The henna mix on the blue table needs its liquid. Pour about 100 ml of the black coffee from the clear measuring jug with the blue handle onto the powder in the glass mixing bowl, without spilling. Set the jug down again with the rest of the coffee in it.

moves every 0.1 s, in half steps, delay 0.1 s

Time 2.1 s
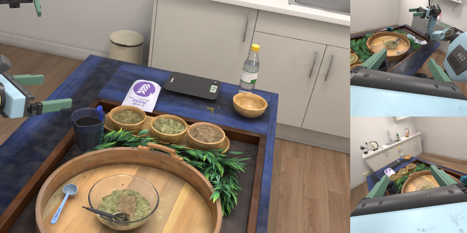C532 R451634477572519566567502426110e401688406 L400636584538532413408501461110e328672629

hold
R500494500 L500494500
R500480500e500480500 L500480500e500482500
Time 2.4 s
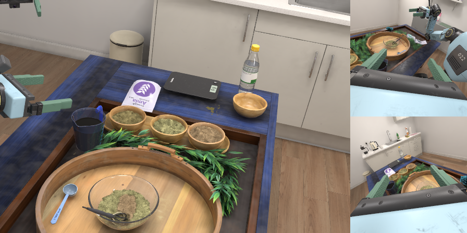C532 R451634477572519566567502426110e401688406 L400636584538532413408501461110e328672629

R500464500e499464502 L500464500e500464500
R500454500e500454500 L500454500e500454500
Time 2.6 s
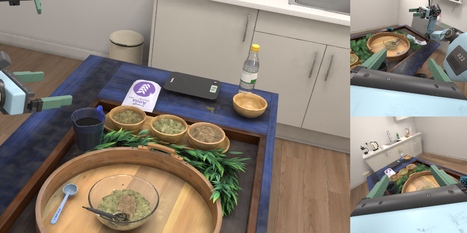C532 R451631477572519566567502426110e401686405 L400633584538532413408501461110e328670629

R500452500e504452498 L500452500e502454501
R500454500e504452498 L500454500e502456501
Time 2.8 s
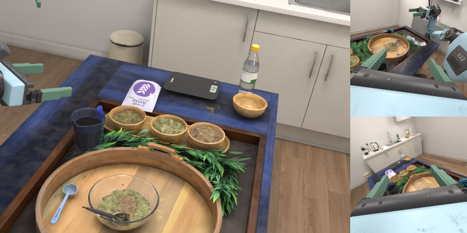C532 R451626477572519566567502426110e401681405 L400627584538532413408501461110e328665629

R500464500e497464500 L500466500e498464499
R500480500e492482504 L500480500e496476499
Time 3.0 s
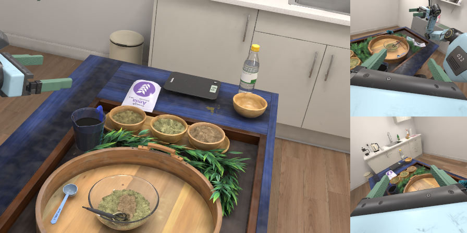C532 R451621477572519566567502426110e402676405 L400622584538532413408501461110e329660629

hold
hold
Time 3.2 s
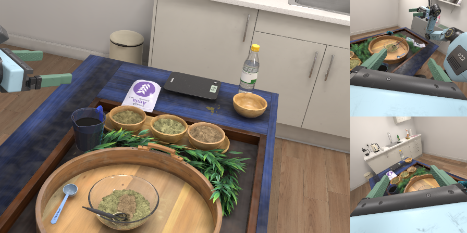C532 R451619477572519566567502426110e401673405 L400621584538532413408501461110e328657629

hold
hold
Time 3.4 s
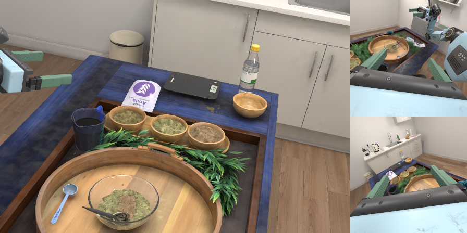C532 R451620477572519566567502426110e401674406 L400621584538532413408501461110e328657629

hold
Re495494491
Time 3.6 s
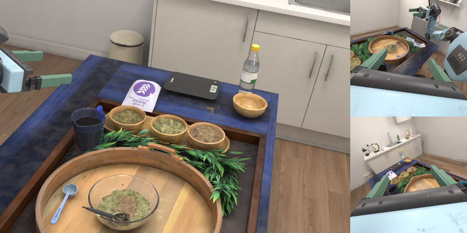C532 R451619477572519566567502426110e401674406 L400621584538532413408501461110e328657629

Re486484476
Re479476468
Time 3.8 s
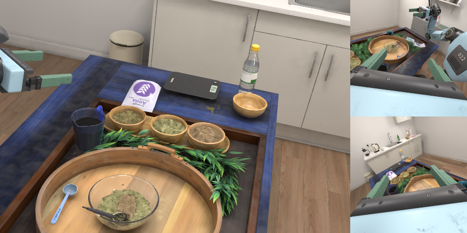C532 R451619477572519566567502426110e400673405 L400621584538532413408501461110e328657629

R499500502e479474468
Re481476469
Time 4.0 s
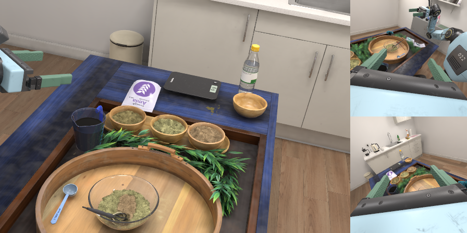C532 R451619477572519566567502426110e398670401 L400621584538532413408501461110e328657629

R500502503500498500500e483480476
R501506508500494497500e487496490
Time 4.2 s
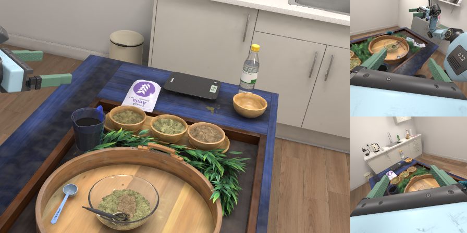C532 R451620477572519566567502426110e396668398 L400621584538532413408501461110e328657629

R501512518499488492500e490514503
R501522531498478486500
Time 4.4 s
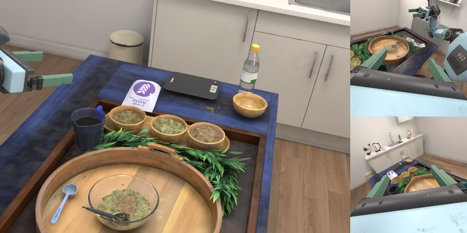C532 R451620478571518568570501428110e394667397 L400621584538532413408501461110e328657629

R500528538498474483500
R499526540502474478500
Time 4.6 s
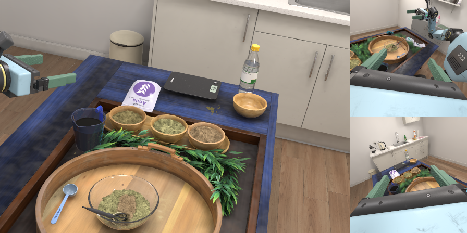C532 R451623482565514575576496435110e393670398 L400621584538532413408501461110e328657629

R496520543504474475500
R495516547508474473500
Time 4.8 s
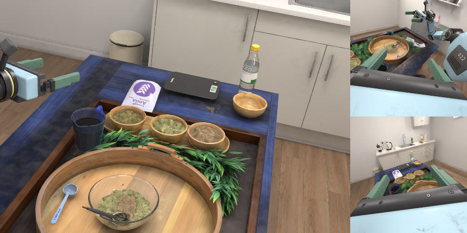C532 R451626487559508581581489442110e391674399 L400621584538532413408501461110e328657629

R494512546511478473500
R495506545514480473500
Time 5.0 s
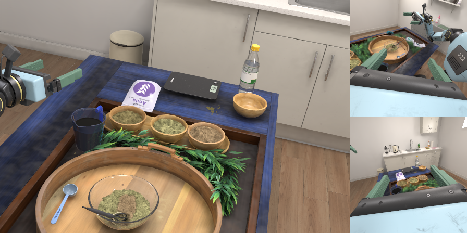C532 R451628492551500586585483449110e390677401 L400621584538532413408501461110e328657629

R494502543518484471500
R494498543521488471500
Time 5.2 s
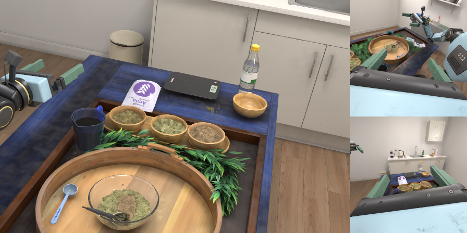C532 R450628497545490589586476454110e390681404 L400621584538532413408501461110e328657629

R495494542524490473500
R496490540526494474500
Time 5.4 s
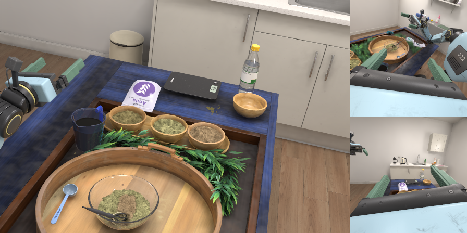C532 R450628502540477589584471455110e390685408 L400621584538532413408501461110e328657629

R497486539527498476500
R499482537529502477500
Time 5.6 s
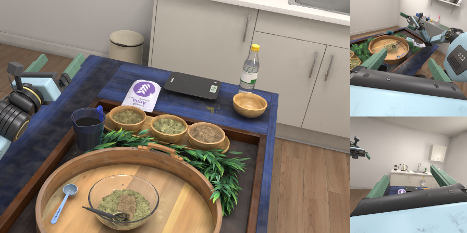C532 R450627506536465587582468453110e390690414 L400621584538532413408501461110e328657629

R501482537531506481500
R503482535532508485500
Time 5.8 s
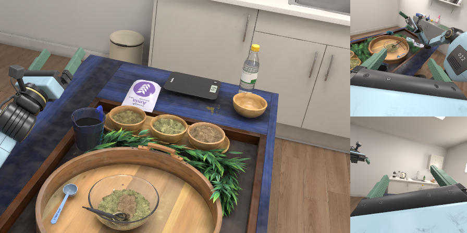C532 R450625510533453582579467448110e391696423 L400621584538532413408501461110e328657629

R507482533533512491500
R511482534532514495500
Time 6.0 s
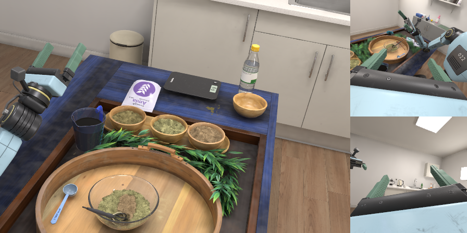C532 R450623514534441574575470442110e389703436 L400621584538532413408501461110e328657629

R514486537531516499500
R518490542531518506500
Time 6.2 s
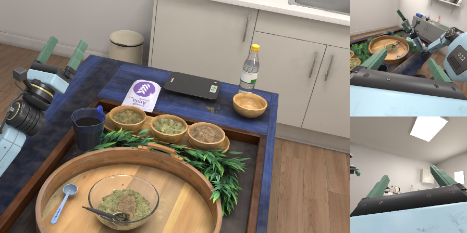C532 R452621518537433564571476434110e386707449 L400621584538532413408501461110e328657629

R520496546528518512500
R521502550523518519500
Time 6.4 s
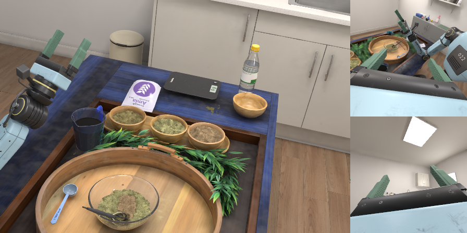C532 R454620523543427553567487427110e382709464 L400621584538532413408501461110e328657629

R521510557520516526500e478492567
R519518563515512530500e507492523
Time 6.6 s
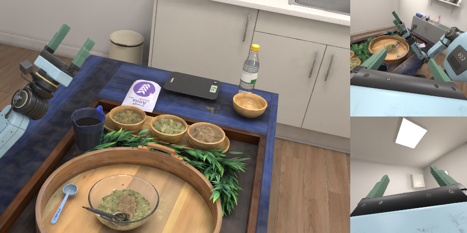C532 R456621529553427544562498422110e378708477 L400621584538532413408501461110e328657629

R516526566509510533500e525492504
R514538570505508535500e521490509
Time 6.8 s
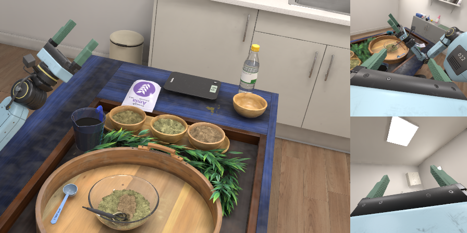C532 R458623536563432537558510419110e378708480 L400621584538532413408501461110e328657629

R507544575501504537500e509488525
R500548574496502537500e495490535
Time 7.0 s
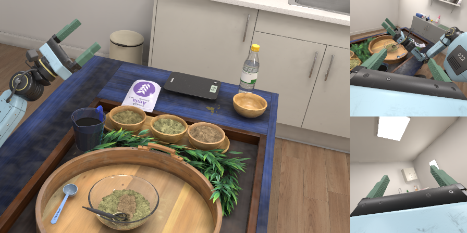C532 R459627545572440534554519418110e380706482 L400621584538532413408501461110e328657629

R494554575491500537500e486490540
R488560573490500535500
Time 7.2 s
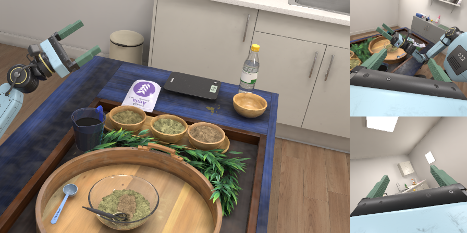C532 R459633553580452535551525417110e379705486 L400621584538532413408501461110e328657629

R485562567488498534500e484490530
R480568561485498534500e500492516
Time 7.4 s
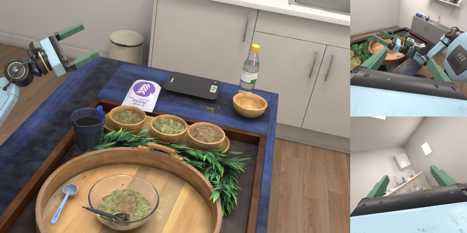C532 R457640561586464537547528417110e377704491 L400621584538532413408501461110e328657629

R478572554482500532500e512494507
R475578547481500531500e504496508
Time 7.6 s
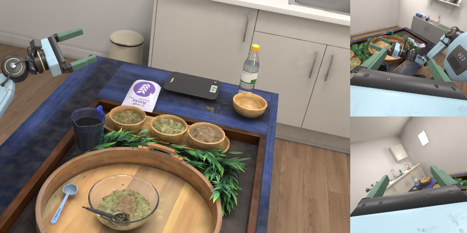C532 R454647567589478539544529415110e376703493 L400621584538532413408501461110e328657629

R472580539481502531500e502496507
R469582529479504529500e497496508
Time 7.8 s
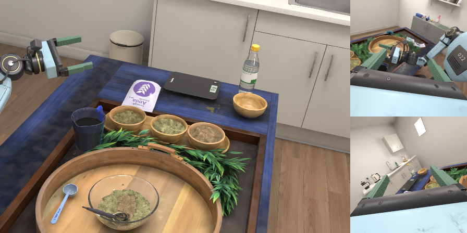C532 R451656572591491540541527413110e377703493 L400621584538532413408501461110e328657629

R471584520478506528500e501496506
R471590510476508530500e495500503
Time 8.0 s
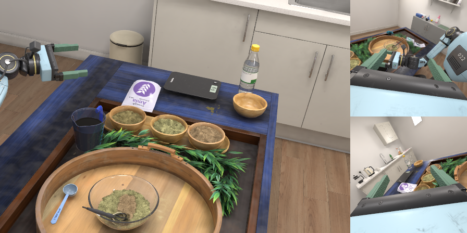C532 R448665575592504538536524410110e377702494 L400621584538532413408501461110e328657629

R473588499476510527500
R473588489476512524500e489504501
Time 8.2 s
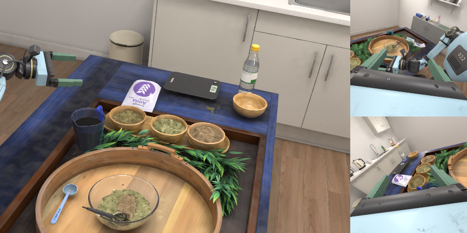C532 R444675576592518534531520407110e377702494 L400621584538532413408501461110e328657629

R476586479475514521500e495504496
R481580467477518520500e487506494
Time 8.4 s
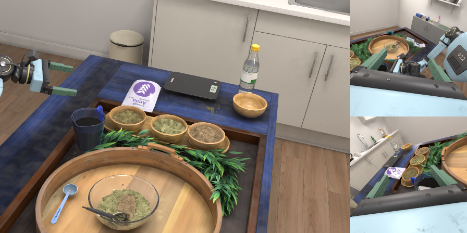C532 R441685574592529527525513404110e375703495 L400621584538532413408501461110e328657629

R484568462479518517500e478506498
R488550470483514512500
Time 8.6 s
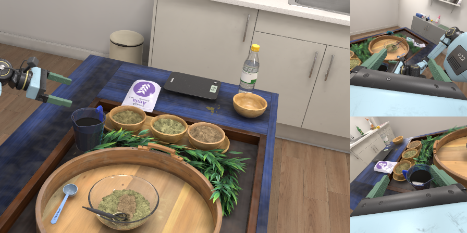C532 R439693570591537518517506402110e374703494 L400621584538532413408501461110e328657629

R493530479489508507500
R497514490495504503500
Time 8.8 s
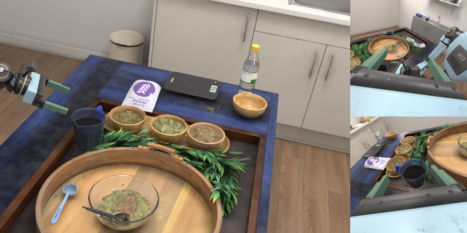C532 R438698567590541512513501401110e371704494 L400621584538532413408501461110e328657629

hold
hold
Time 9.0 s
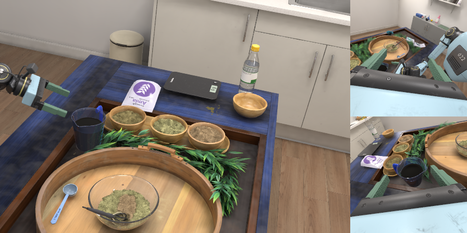C532 R438699566590542511512500401110e371704494 L400621584538532413408501461110e328657629

R507516501501504498500
R516534500500508497500
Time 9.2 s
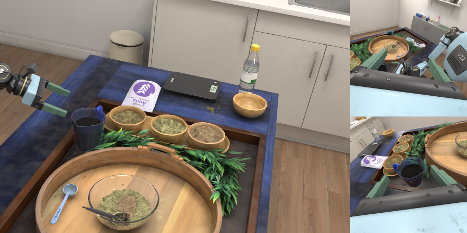C532 R438699566590542510511500401110e371704494 L400621584538532413408501461110e328657629

R527556501499512494500
R537574501501516493500
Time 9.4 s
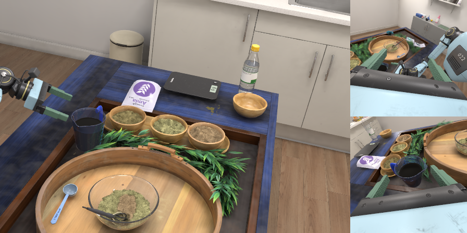C532 R440704566591541507507500400110e371704494 L400621584538532413408501461110e328657629

R541584500501518493500
R544582499502518494500
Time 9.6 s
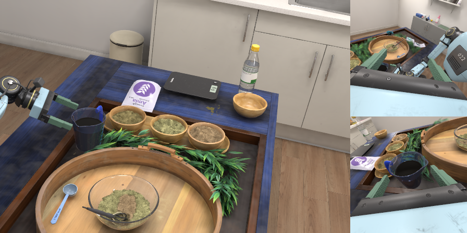C532 R444713566593538500501499400110e372703495 L400621584538532413408501461110e328657629

R550568499501516496500
R552550498500510497500
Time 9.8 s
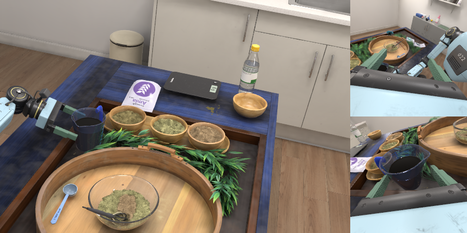C532 R449722566593535494494500400110e375701497 L400621584538532413408501461110e328657629

R545532495
R532516495500502500500
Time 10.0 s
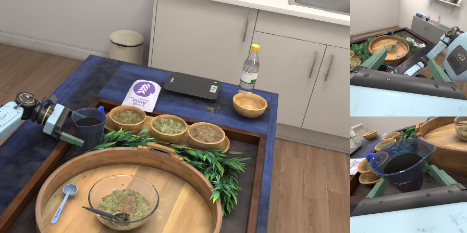C532 R455726566594534491491500400110e378698501 L400621584538532413408501461110e328657629

R515506497
hold
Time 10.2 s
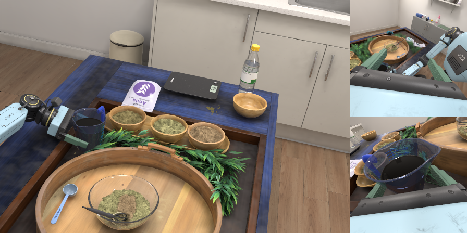C532 R457727566594534491490500400110e380697502 L400621584538532413408502461110e328657629

R505506497500500500494
hold
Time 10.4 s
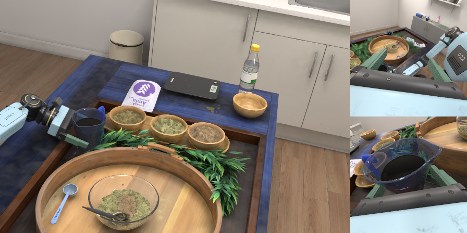C532 R457727566593535491490500400110e380697502 L400621584538532413408501461110e328657629

hold
R502504497500500497494
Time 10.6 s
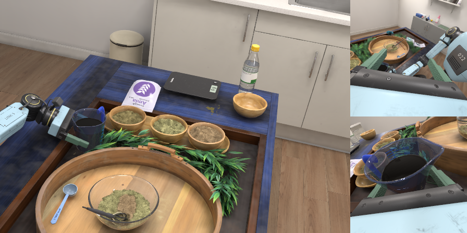C532 R457727566593535491490500400104e380697502 L400621584538532413408501461110e328657629

hold
R502504497500500497494
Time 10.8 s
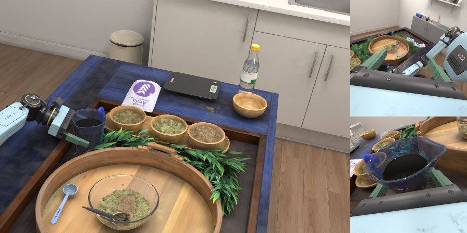C532 R457727566593535491490500400098e380697502 L400621584538532413408501461110e328657629

hold
R501504496500500497494
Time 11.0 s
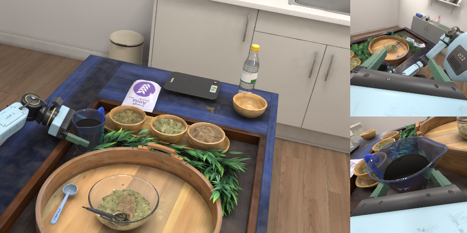C532 R457727566593535491490500400095e380697502 L400621584538532413408501461110e328657629

hold
hold
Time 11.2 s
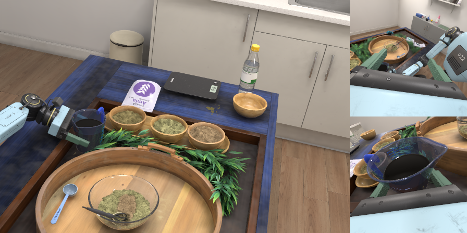C532 R457727566593535491490500400095e380697502 L400621584538532413408501461110e328657629

hold
hold
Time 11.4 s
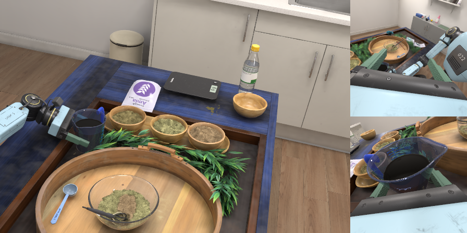C532 R457727566593535491490500400095e380697502 L400621584538532413408501461110e328657629

R502494497
R502482497
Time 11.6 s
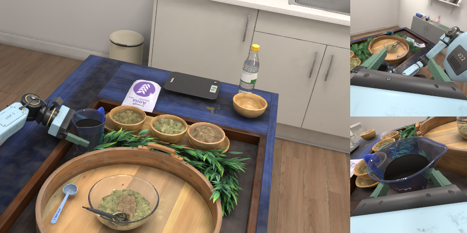C532 R457727566593535491490500401095e380697502 L400621584538532413408501461110e328657629

R501456498
R499432502
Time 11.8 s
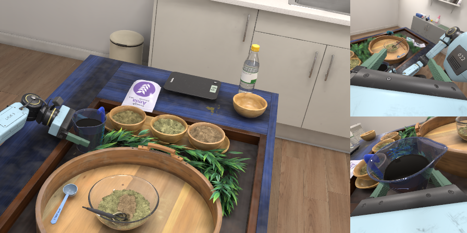C532 R458725565593535491490500400095e380697501 L400621584538532413408501461110e328657629

R497412500
R500402497
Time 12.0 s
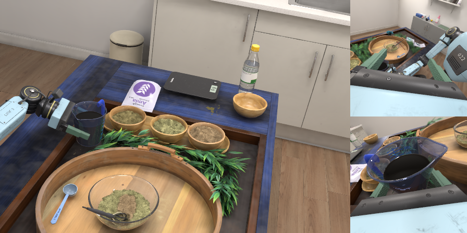C532 R458717565593535491490500400095e380697501 L400621584538532413408501461110e328657629

R514402483
R529414464
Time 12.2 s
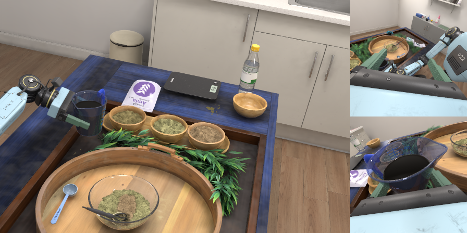C532 R458706565593535491490500400095e381697501 L400621584538532413408501461110e328657629

R546444442500502497500
R560470428
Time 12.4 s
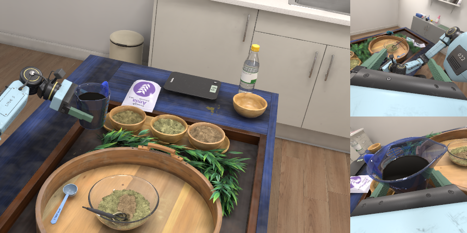C532 R462698560593535491490500400095e383697499 L400621584538532413408501461110e328657629

R565488421
R562492422
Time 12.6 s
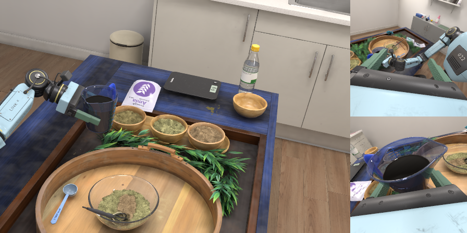C532 R469696551593535490490500401095e386699494 L400621584538532413408501461110e328657629

R562496422
R565496421501504498500
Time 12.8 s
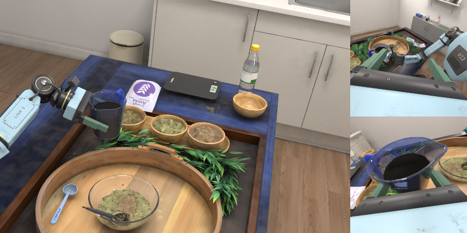C532 R476696543593534490490500401095e389700488 L400621584538532413408501461110e328657629

R565498421502504497500
R565500421505502497500
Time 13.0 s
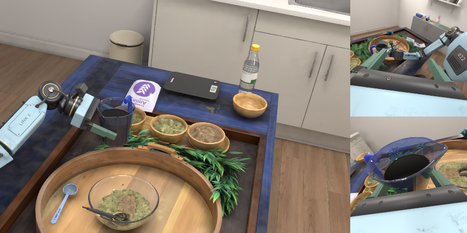C532 R484696534593534489488501401095e393701483 L400621584538532413408501461110e328657629

R564506426509500495500
R565510431516500492500
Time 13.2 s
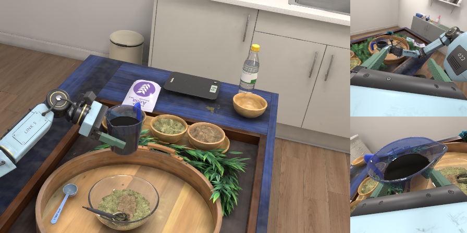C532 R491697525594534490488503401095e396701476 L400621584538532413408501461110e328657629

R556514442519502492500
R545514454519502492500e503502474
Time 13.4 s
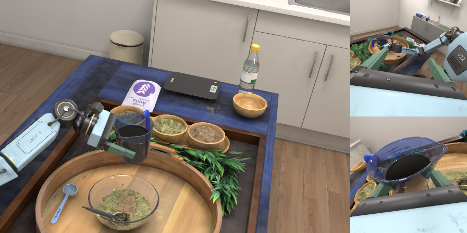C532 R498699518595531492488510401095e398701471 L400621584538532413408501461110e328657629

R529510470515500494500
R516504482508500496500
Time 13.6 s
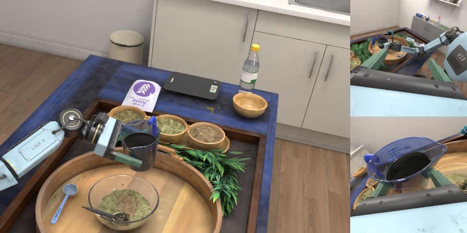C532 R503701513595530493488517402095e398701467 L400621584538532413408501461110e328657629

R506500492
R500498500501500498500
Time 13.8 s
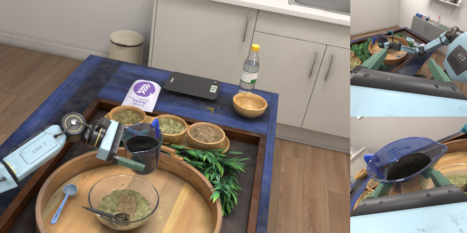C532 R504701512596529494488520403095e399701466 L400621584538532413408501461110e328657629

hold
R497498500
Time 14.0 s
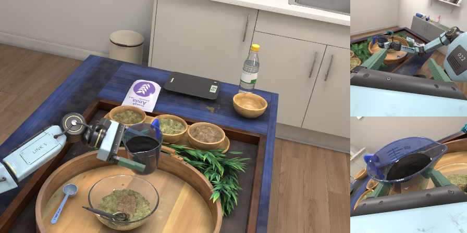C532 R504701512596529494488520403095e399701466 L400621584538532413408501461110e328657629

hold
hold
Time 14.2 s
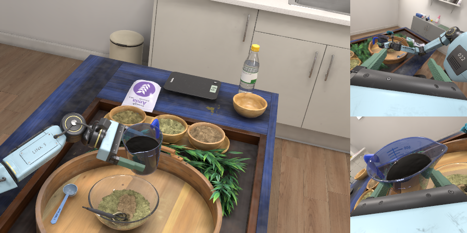C532 R504701512596529494488520403095e398701466 L400621584538532413408501461110e328657629

hold
R515500510507500495500
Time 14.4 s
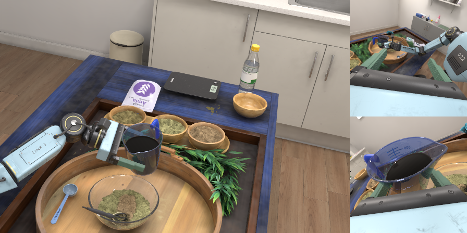C532 R504701512596529494488520403095e398701466 L400621584538532413408501461110e328657629

R530506516514500488500
R523518516521500486500
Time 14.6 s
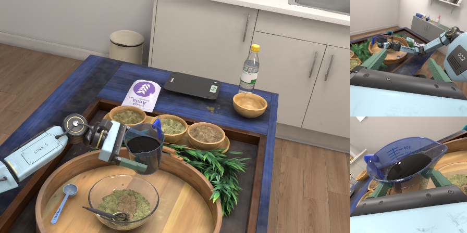C532 R507702513596526495488524404095e399700467 L400621584538532413408501461110e328657629

R510528513527500486500
R503526510530500485500
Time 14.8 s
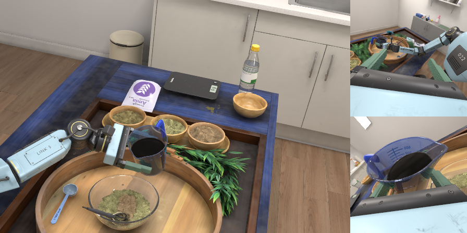C532 R509704515598521497490533406095e399700469 L400621584538532413408501461110e328657629

R501512508531498486500
R501492506531498486500
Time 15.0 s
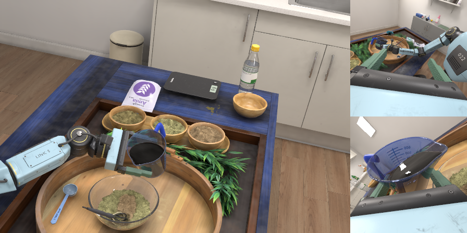C532 R509707516599516499492544410095e398701470 L400621584538532413408501461110e328657629

R500476503528500487500
R499476502522500489500
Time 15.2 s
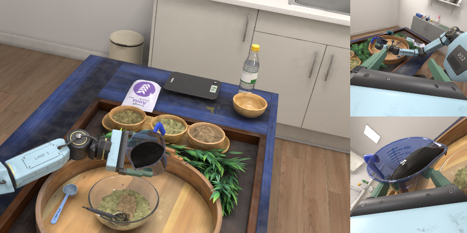C532 R510706516599511501495554416095e397702470 L400621584538532413408501461110e328657629

R499482502515500491500
R499490502509500495500
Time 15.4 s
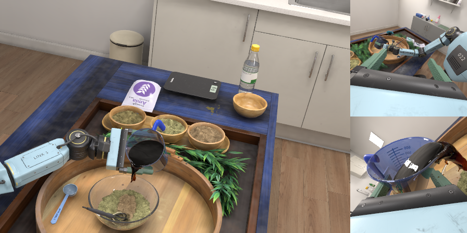C532 R510704516600507501497561420095e396702471 L400621584538532413408501461110e328657629

R499494502505500497500
R500494500504500498500
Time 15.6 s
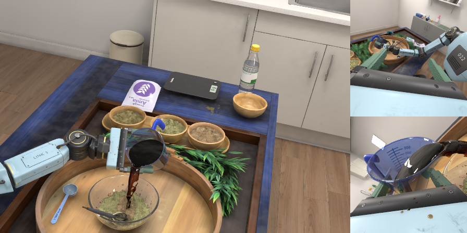C532 R510703517600505502498563422095e396702471 L400621584538532413408501461110e328657629

R500494500
R500494500502500497500
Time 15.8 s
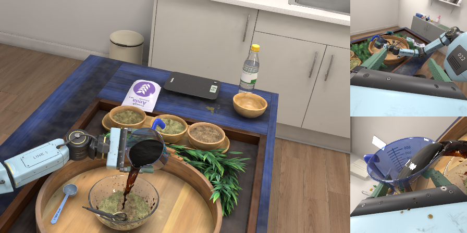C532 R510703517600505502498564423095e396702471 L400621584538532413408501461110e328657629

R498494499502500497500
R498494499504500498500
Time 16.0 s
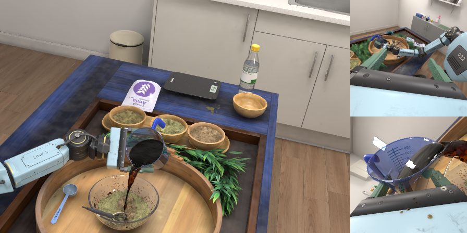C532 R510702517600504502499565424095e396702471 L400621584538532413408501461110e328657629

R500494500504500498500
R500496500504500498500
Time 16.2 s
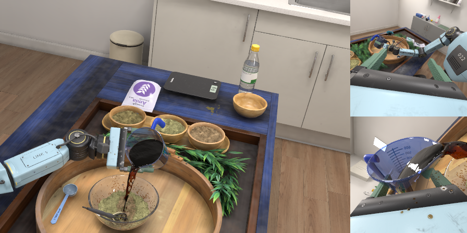C532 R510702517600504502499566425095e396702471 L400621584538532413408501461110e328657629

R500494500
R498494499502500497500
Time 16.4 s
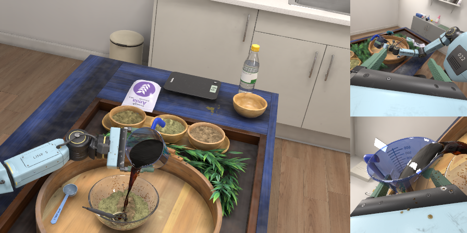C532 R510702517600503502499567426095e396702471 L400621584538532413408501461110e328657629

hold
R499496502504500498500
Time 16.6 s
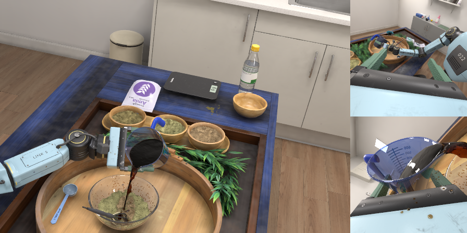C532 R510701516600502502500568426095e396702471 L400621584538532413408501461110e328657629

R499496502501500498500
R500506500489500504500
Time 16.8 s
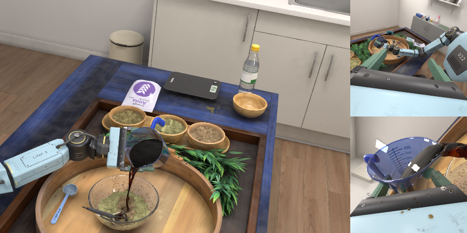C532 R510701517600502502500569427095e395702471 L400621584538532413408501461110e328657629

R498520499476500511500
R500526497469500514500
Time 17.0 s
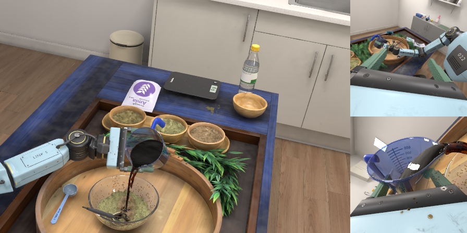C532 R510703517600505502498564423095e396702471 L400621584538532413408501461110e328657629

R498524496468502515500
R497510495468502515500
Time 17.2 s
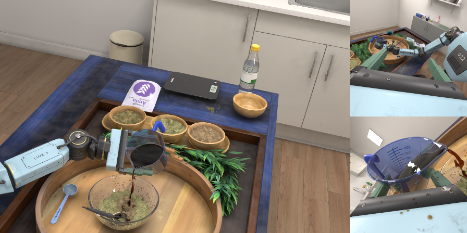C532 R510706516599511501495554416095e396702470 L400621584538532413408501461110e328657629

R495490493468500515500
R495472491466500514500
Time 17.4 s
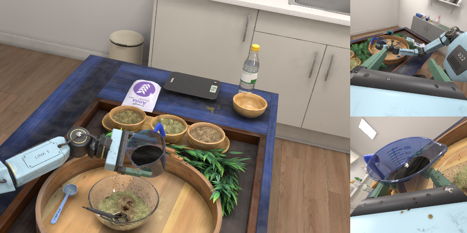C532 R509707516598517498491542410095e397701470 L400621584538532413408501461110e328657629

R496466489466500514500
R496478492476500511500
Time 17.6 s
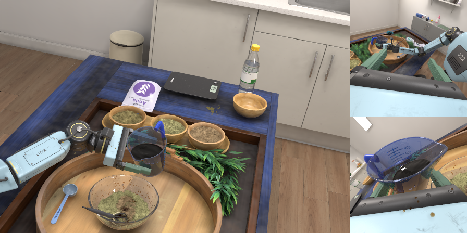C532 R508704514597523496489529405095e399700469 L400621584538532413408501461110e328657629

R497492495488500506500
R497498498494500501500
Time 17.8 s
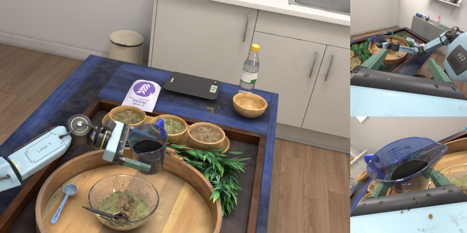C532 R508702514596527494488521403095e400699468 L400621584538532413408501461110e328657629

hold
R500498500
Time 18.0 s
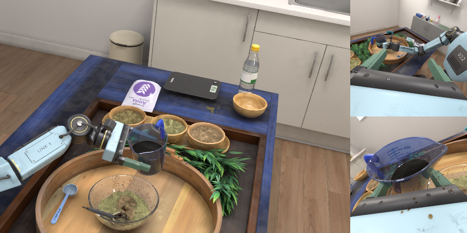C532 R508702513596527494488520403095e400699468 L400621584538532413408501461110e328657629

hold
R500496500500500500500
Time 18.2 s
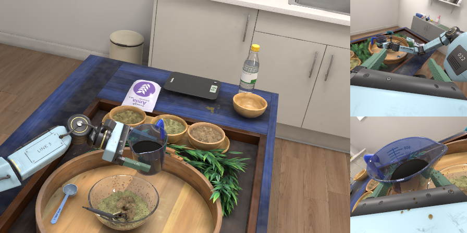C532 R508702513596527494488520403095e400699468 L400621584538532413408501461110e328657629

hold
R495494503497500500500
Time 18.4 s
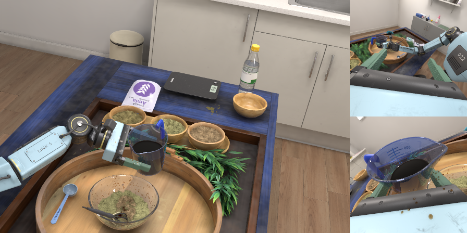C532 R508702513596527494488520403095e400699468 L400621584538532413408501461110e328657629

R488494508494500501500
R475488521492500504500
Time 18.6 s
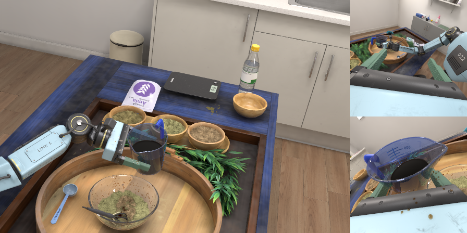C532 R507702514596528493488518402095e401699468 L400621584538532413408501461110e328657629

R462482531485500506500
R448478543482500506500
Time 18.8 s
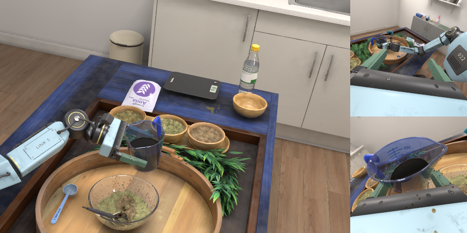C532 R504701517595530492488514402095e400699470 L400621584538532413408501461110e328657629

R435478556482500506500
R431482565487500507500e476502550
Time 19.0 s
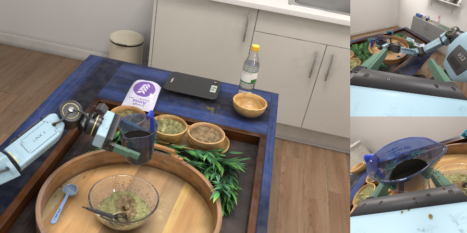C532 R498698522594532490488506401095e399700472 L400621584538532413408501461110e328657629

R432490569491498505500e472502552
R433496572
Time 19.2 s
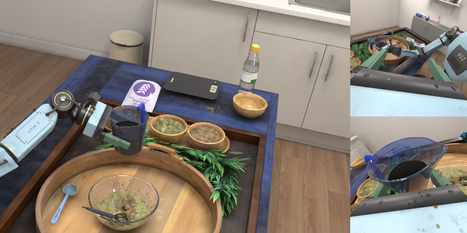C532 R490697529593534489488502401095e397700478 L400621584538532413408501461110e328657629

R433498572
R432500573
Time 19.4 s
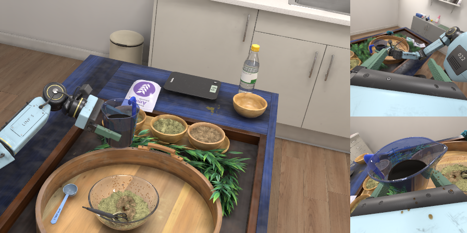C532 R483696537593534489488500401095e393700483 L400621584538532413408501461110e328657629

R434500573500498500500
R434500573
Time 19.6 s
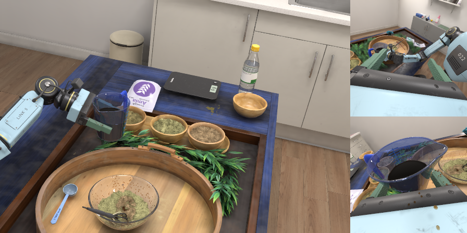C532 R476696545593534489488500401095e390700488 L400621584538532413408501461110e328657629

R436502571
R438516568500498500500
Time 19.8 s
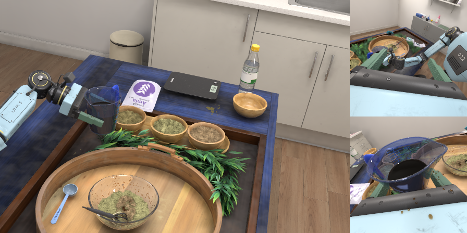C532 R469697553593534490489500401095e387699493 L400621584538532413408501461110e328657629

R443536562
R460562544
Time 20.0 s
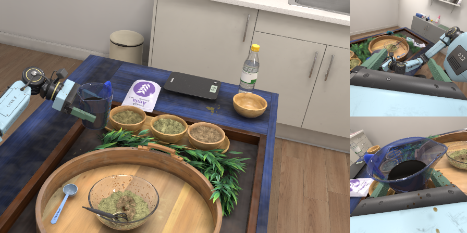C532 R462699561593534490490500401095e384698498 L400621584538532413408501461110e328657629

R480582525
R494590508
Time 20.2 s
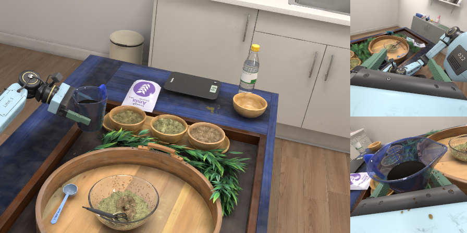C532 R458707565594534490490500401095e381697501 L400621584538532413408501461110e328657629

R499584502
R498566499
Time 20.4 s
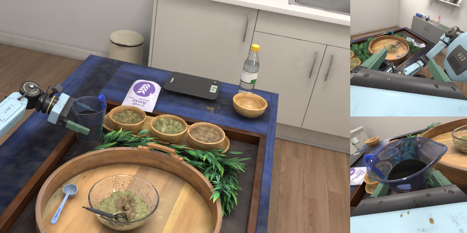C532 R458717566594534490490500401095e380697501 L400621584538532413408501461110e328657629

R498546499
R500530500
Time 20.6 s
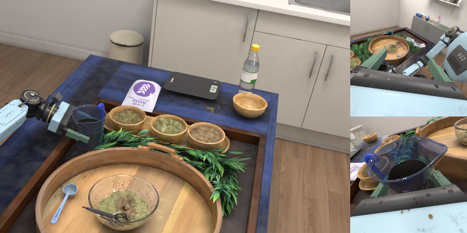C532 R458724565594534491490500401095e380697501 L400621584538532413408501461110e328657629

R500518500
R500508500
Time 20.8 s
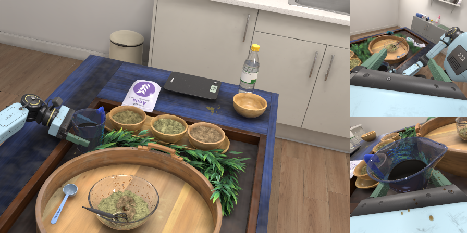C532 R458726565594534491490500400095e380697502 L400621584538532413408501461110e328657629

hold
hold
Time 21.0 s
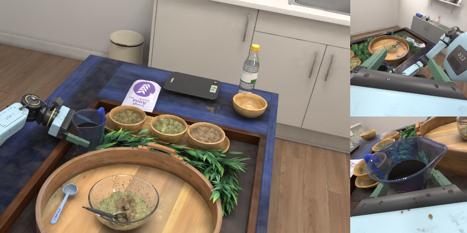C532 R458727566593535491490500400095e380697502 L400621584538532413408501461110e328657629

R498504499500500497515
R500506500
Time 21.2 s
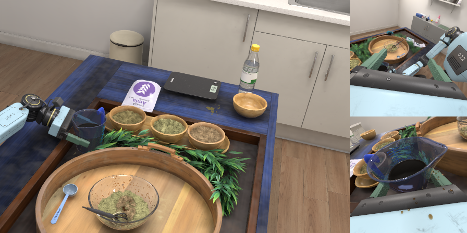C532 R458727566593535491490500400097e380697502 L400621584538532413408501461110e328657629

hold
hold
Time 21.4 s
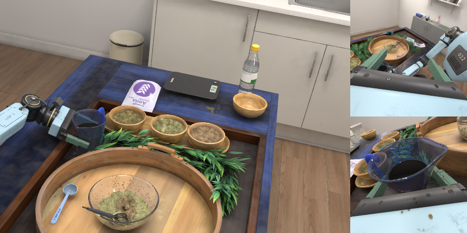C532 R458727566593535491491500400110e380697502 L400621584538532413408501461110e328657629

R500506497
R490500500501504498500
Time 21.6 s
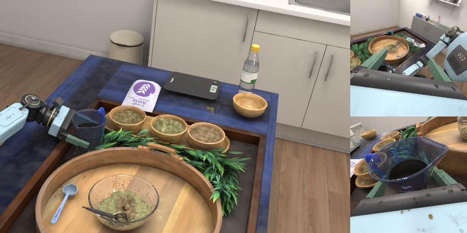C532 R458727566593535492491500400110e380697502 L400621584538532413408501461110e328657629

R474492500500508500500
R454470500500504500500e483512492
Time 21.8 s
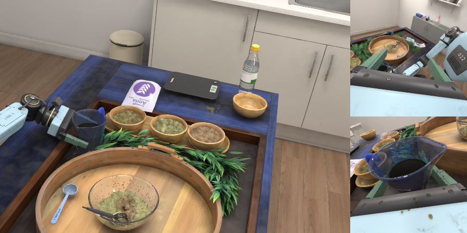C532 R456726566593535490489500401110e380697502 L400621584538532413408501461110e328657629

R438448497500496503500e480524471
R431436491499486504500e474532459
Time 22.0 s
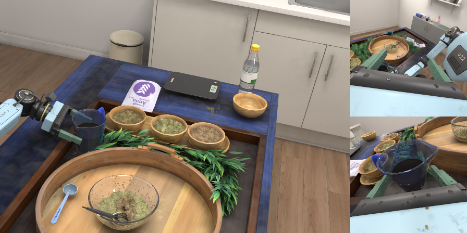C532 R450722566593535490489500401110e378698501 L400621584538532413408501461110e328657629

R432428489499480504500e472534455
R434428486498476506500
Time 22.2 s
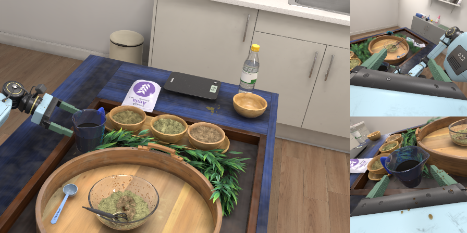C532 R443714565593537496495500400110e375701497 L400621584538532413408501461110e328657629

R437428486498474506500
R447438486499478504500
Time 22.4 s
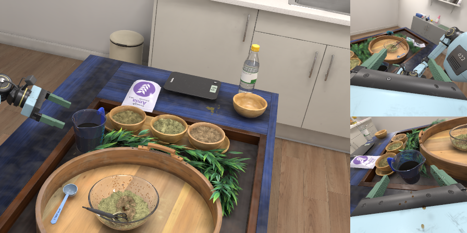C532 R436706564592540504505500400110e372705492 L400621584538532413408501461110e328657629

R462454490500486503500
R478474495500492503500
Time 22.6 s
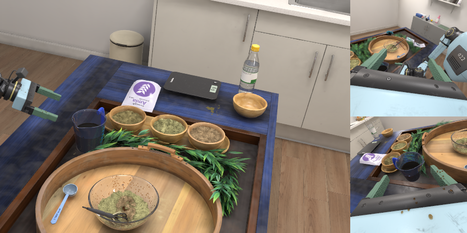C532 R430700562590541512513500401110e370707489 L400621584538532413408501461110e328657629

hold
R500498500
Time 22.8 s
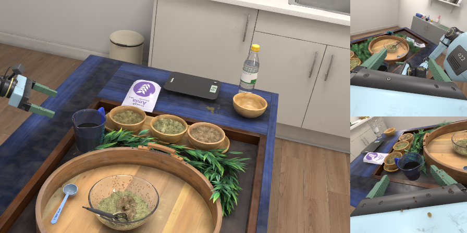C532 R429698562589542514515500401110e369707488 L400621584538532413408501461110e328657629

hold
R500500500
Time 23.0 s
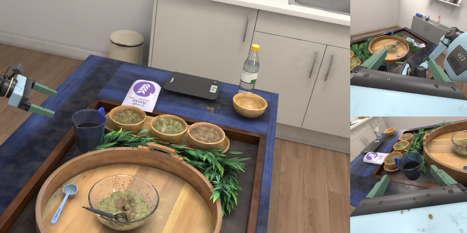C532 R429698562590542514515500401110e369707488 L400621584538532413408501461110e328657629

hold
hold
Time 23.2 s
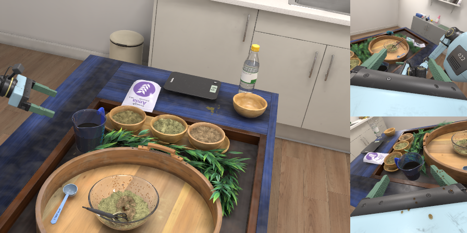C532 R429698562590542514515500401110e369707488 L400621584538532413408501461110e328657629

hold
hold
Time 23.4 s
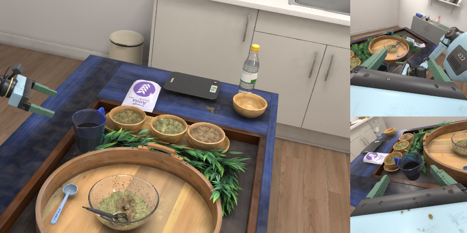C532 R429698562590542514515500401110e369707488 L400621584538532413408501461110e328657629

hold
hold
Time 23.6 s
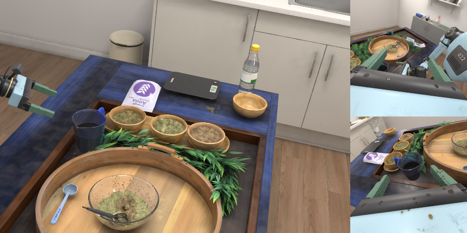C532 R429698562590542514515500401110e369707488 L400621584538532413408501461110e328657629

hold
hold
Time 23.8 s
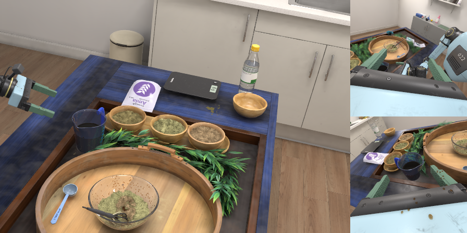C532 R429698562590542514515500401110e369707488 L400621584538532413408501461110e328657629

hold
hold
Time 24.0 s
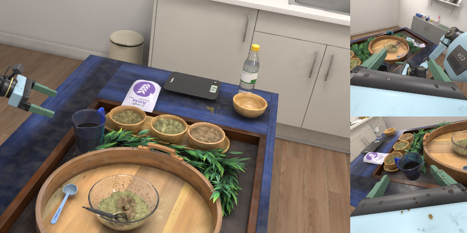C532 R429698562590542514515500401110e369707488 L400621584538532413408501461110e328657629

hold
hold
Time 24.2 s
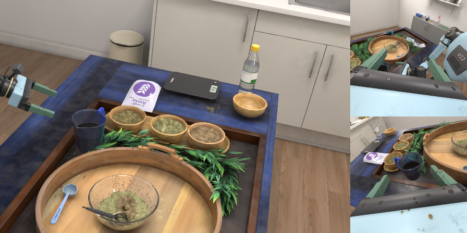C532 R429698562590542514515500401110e369707488 L400621584538532413408501461110e328657629

done
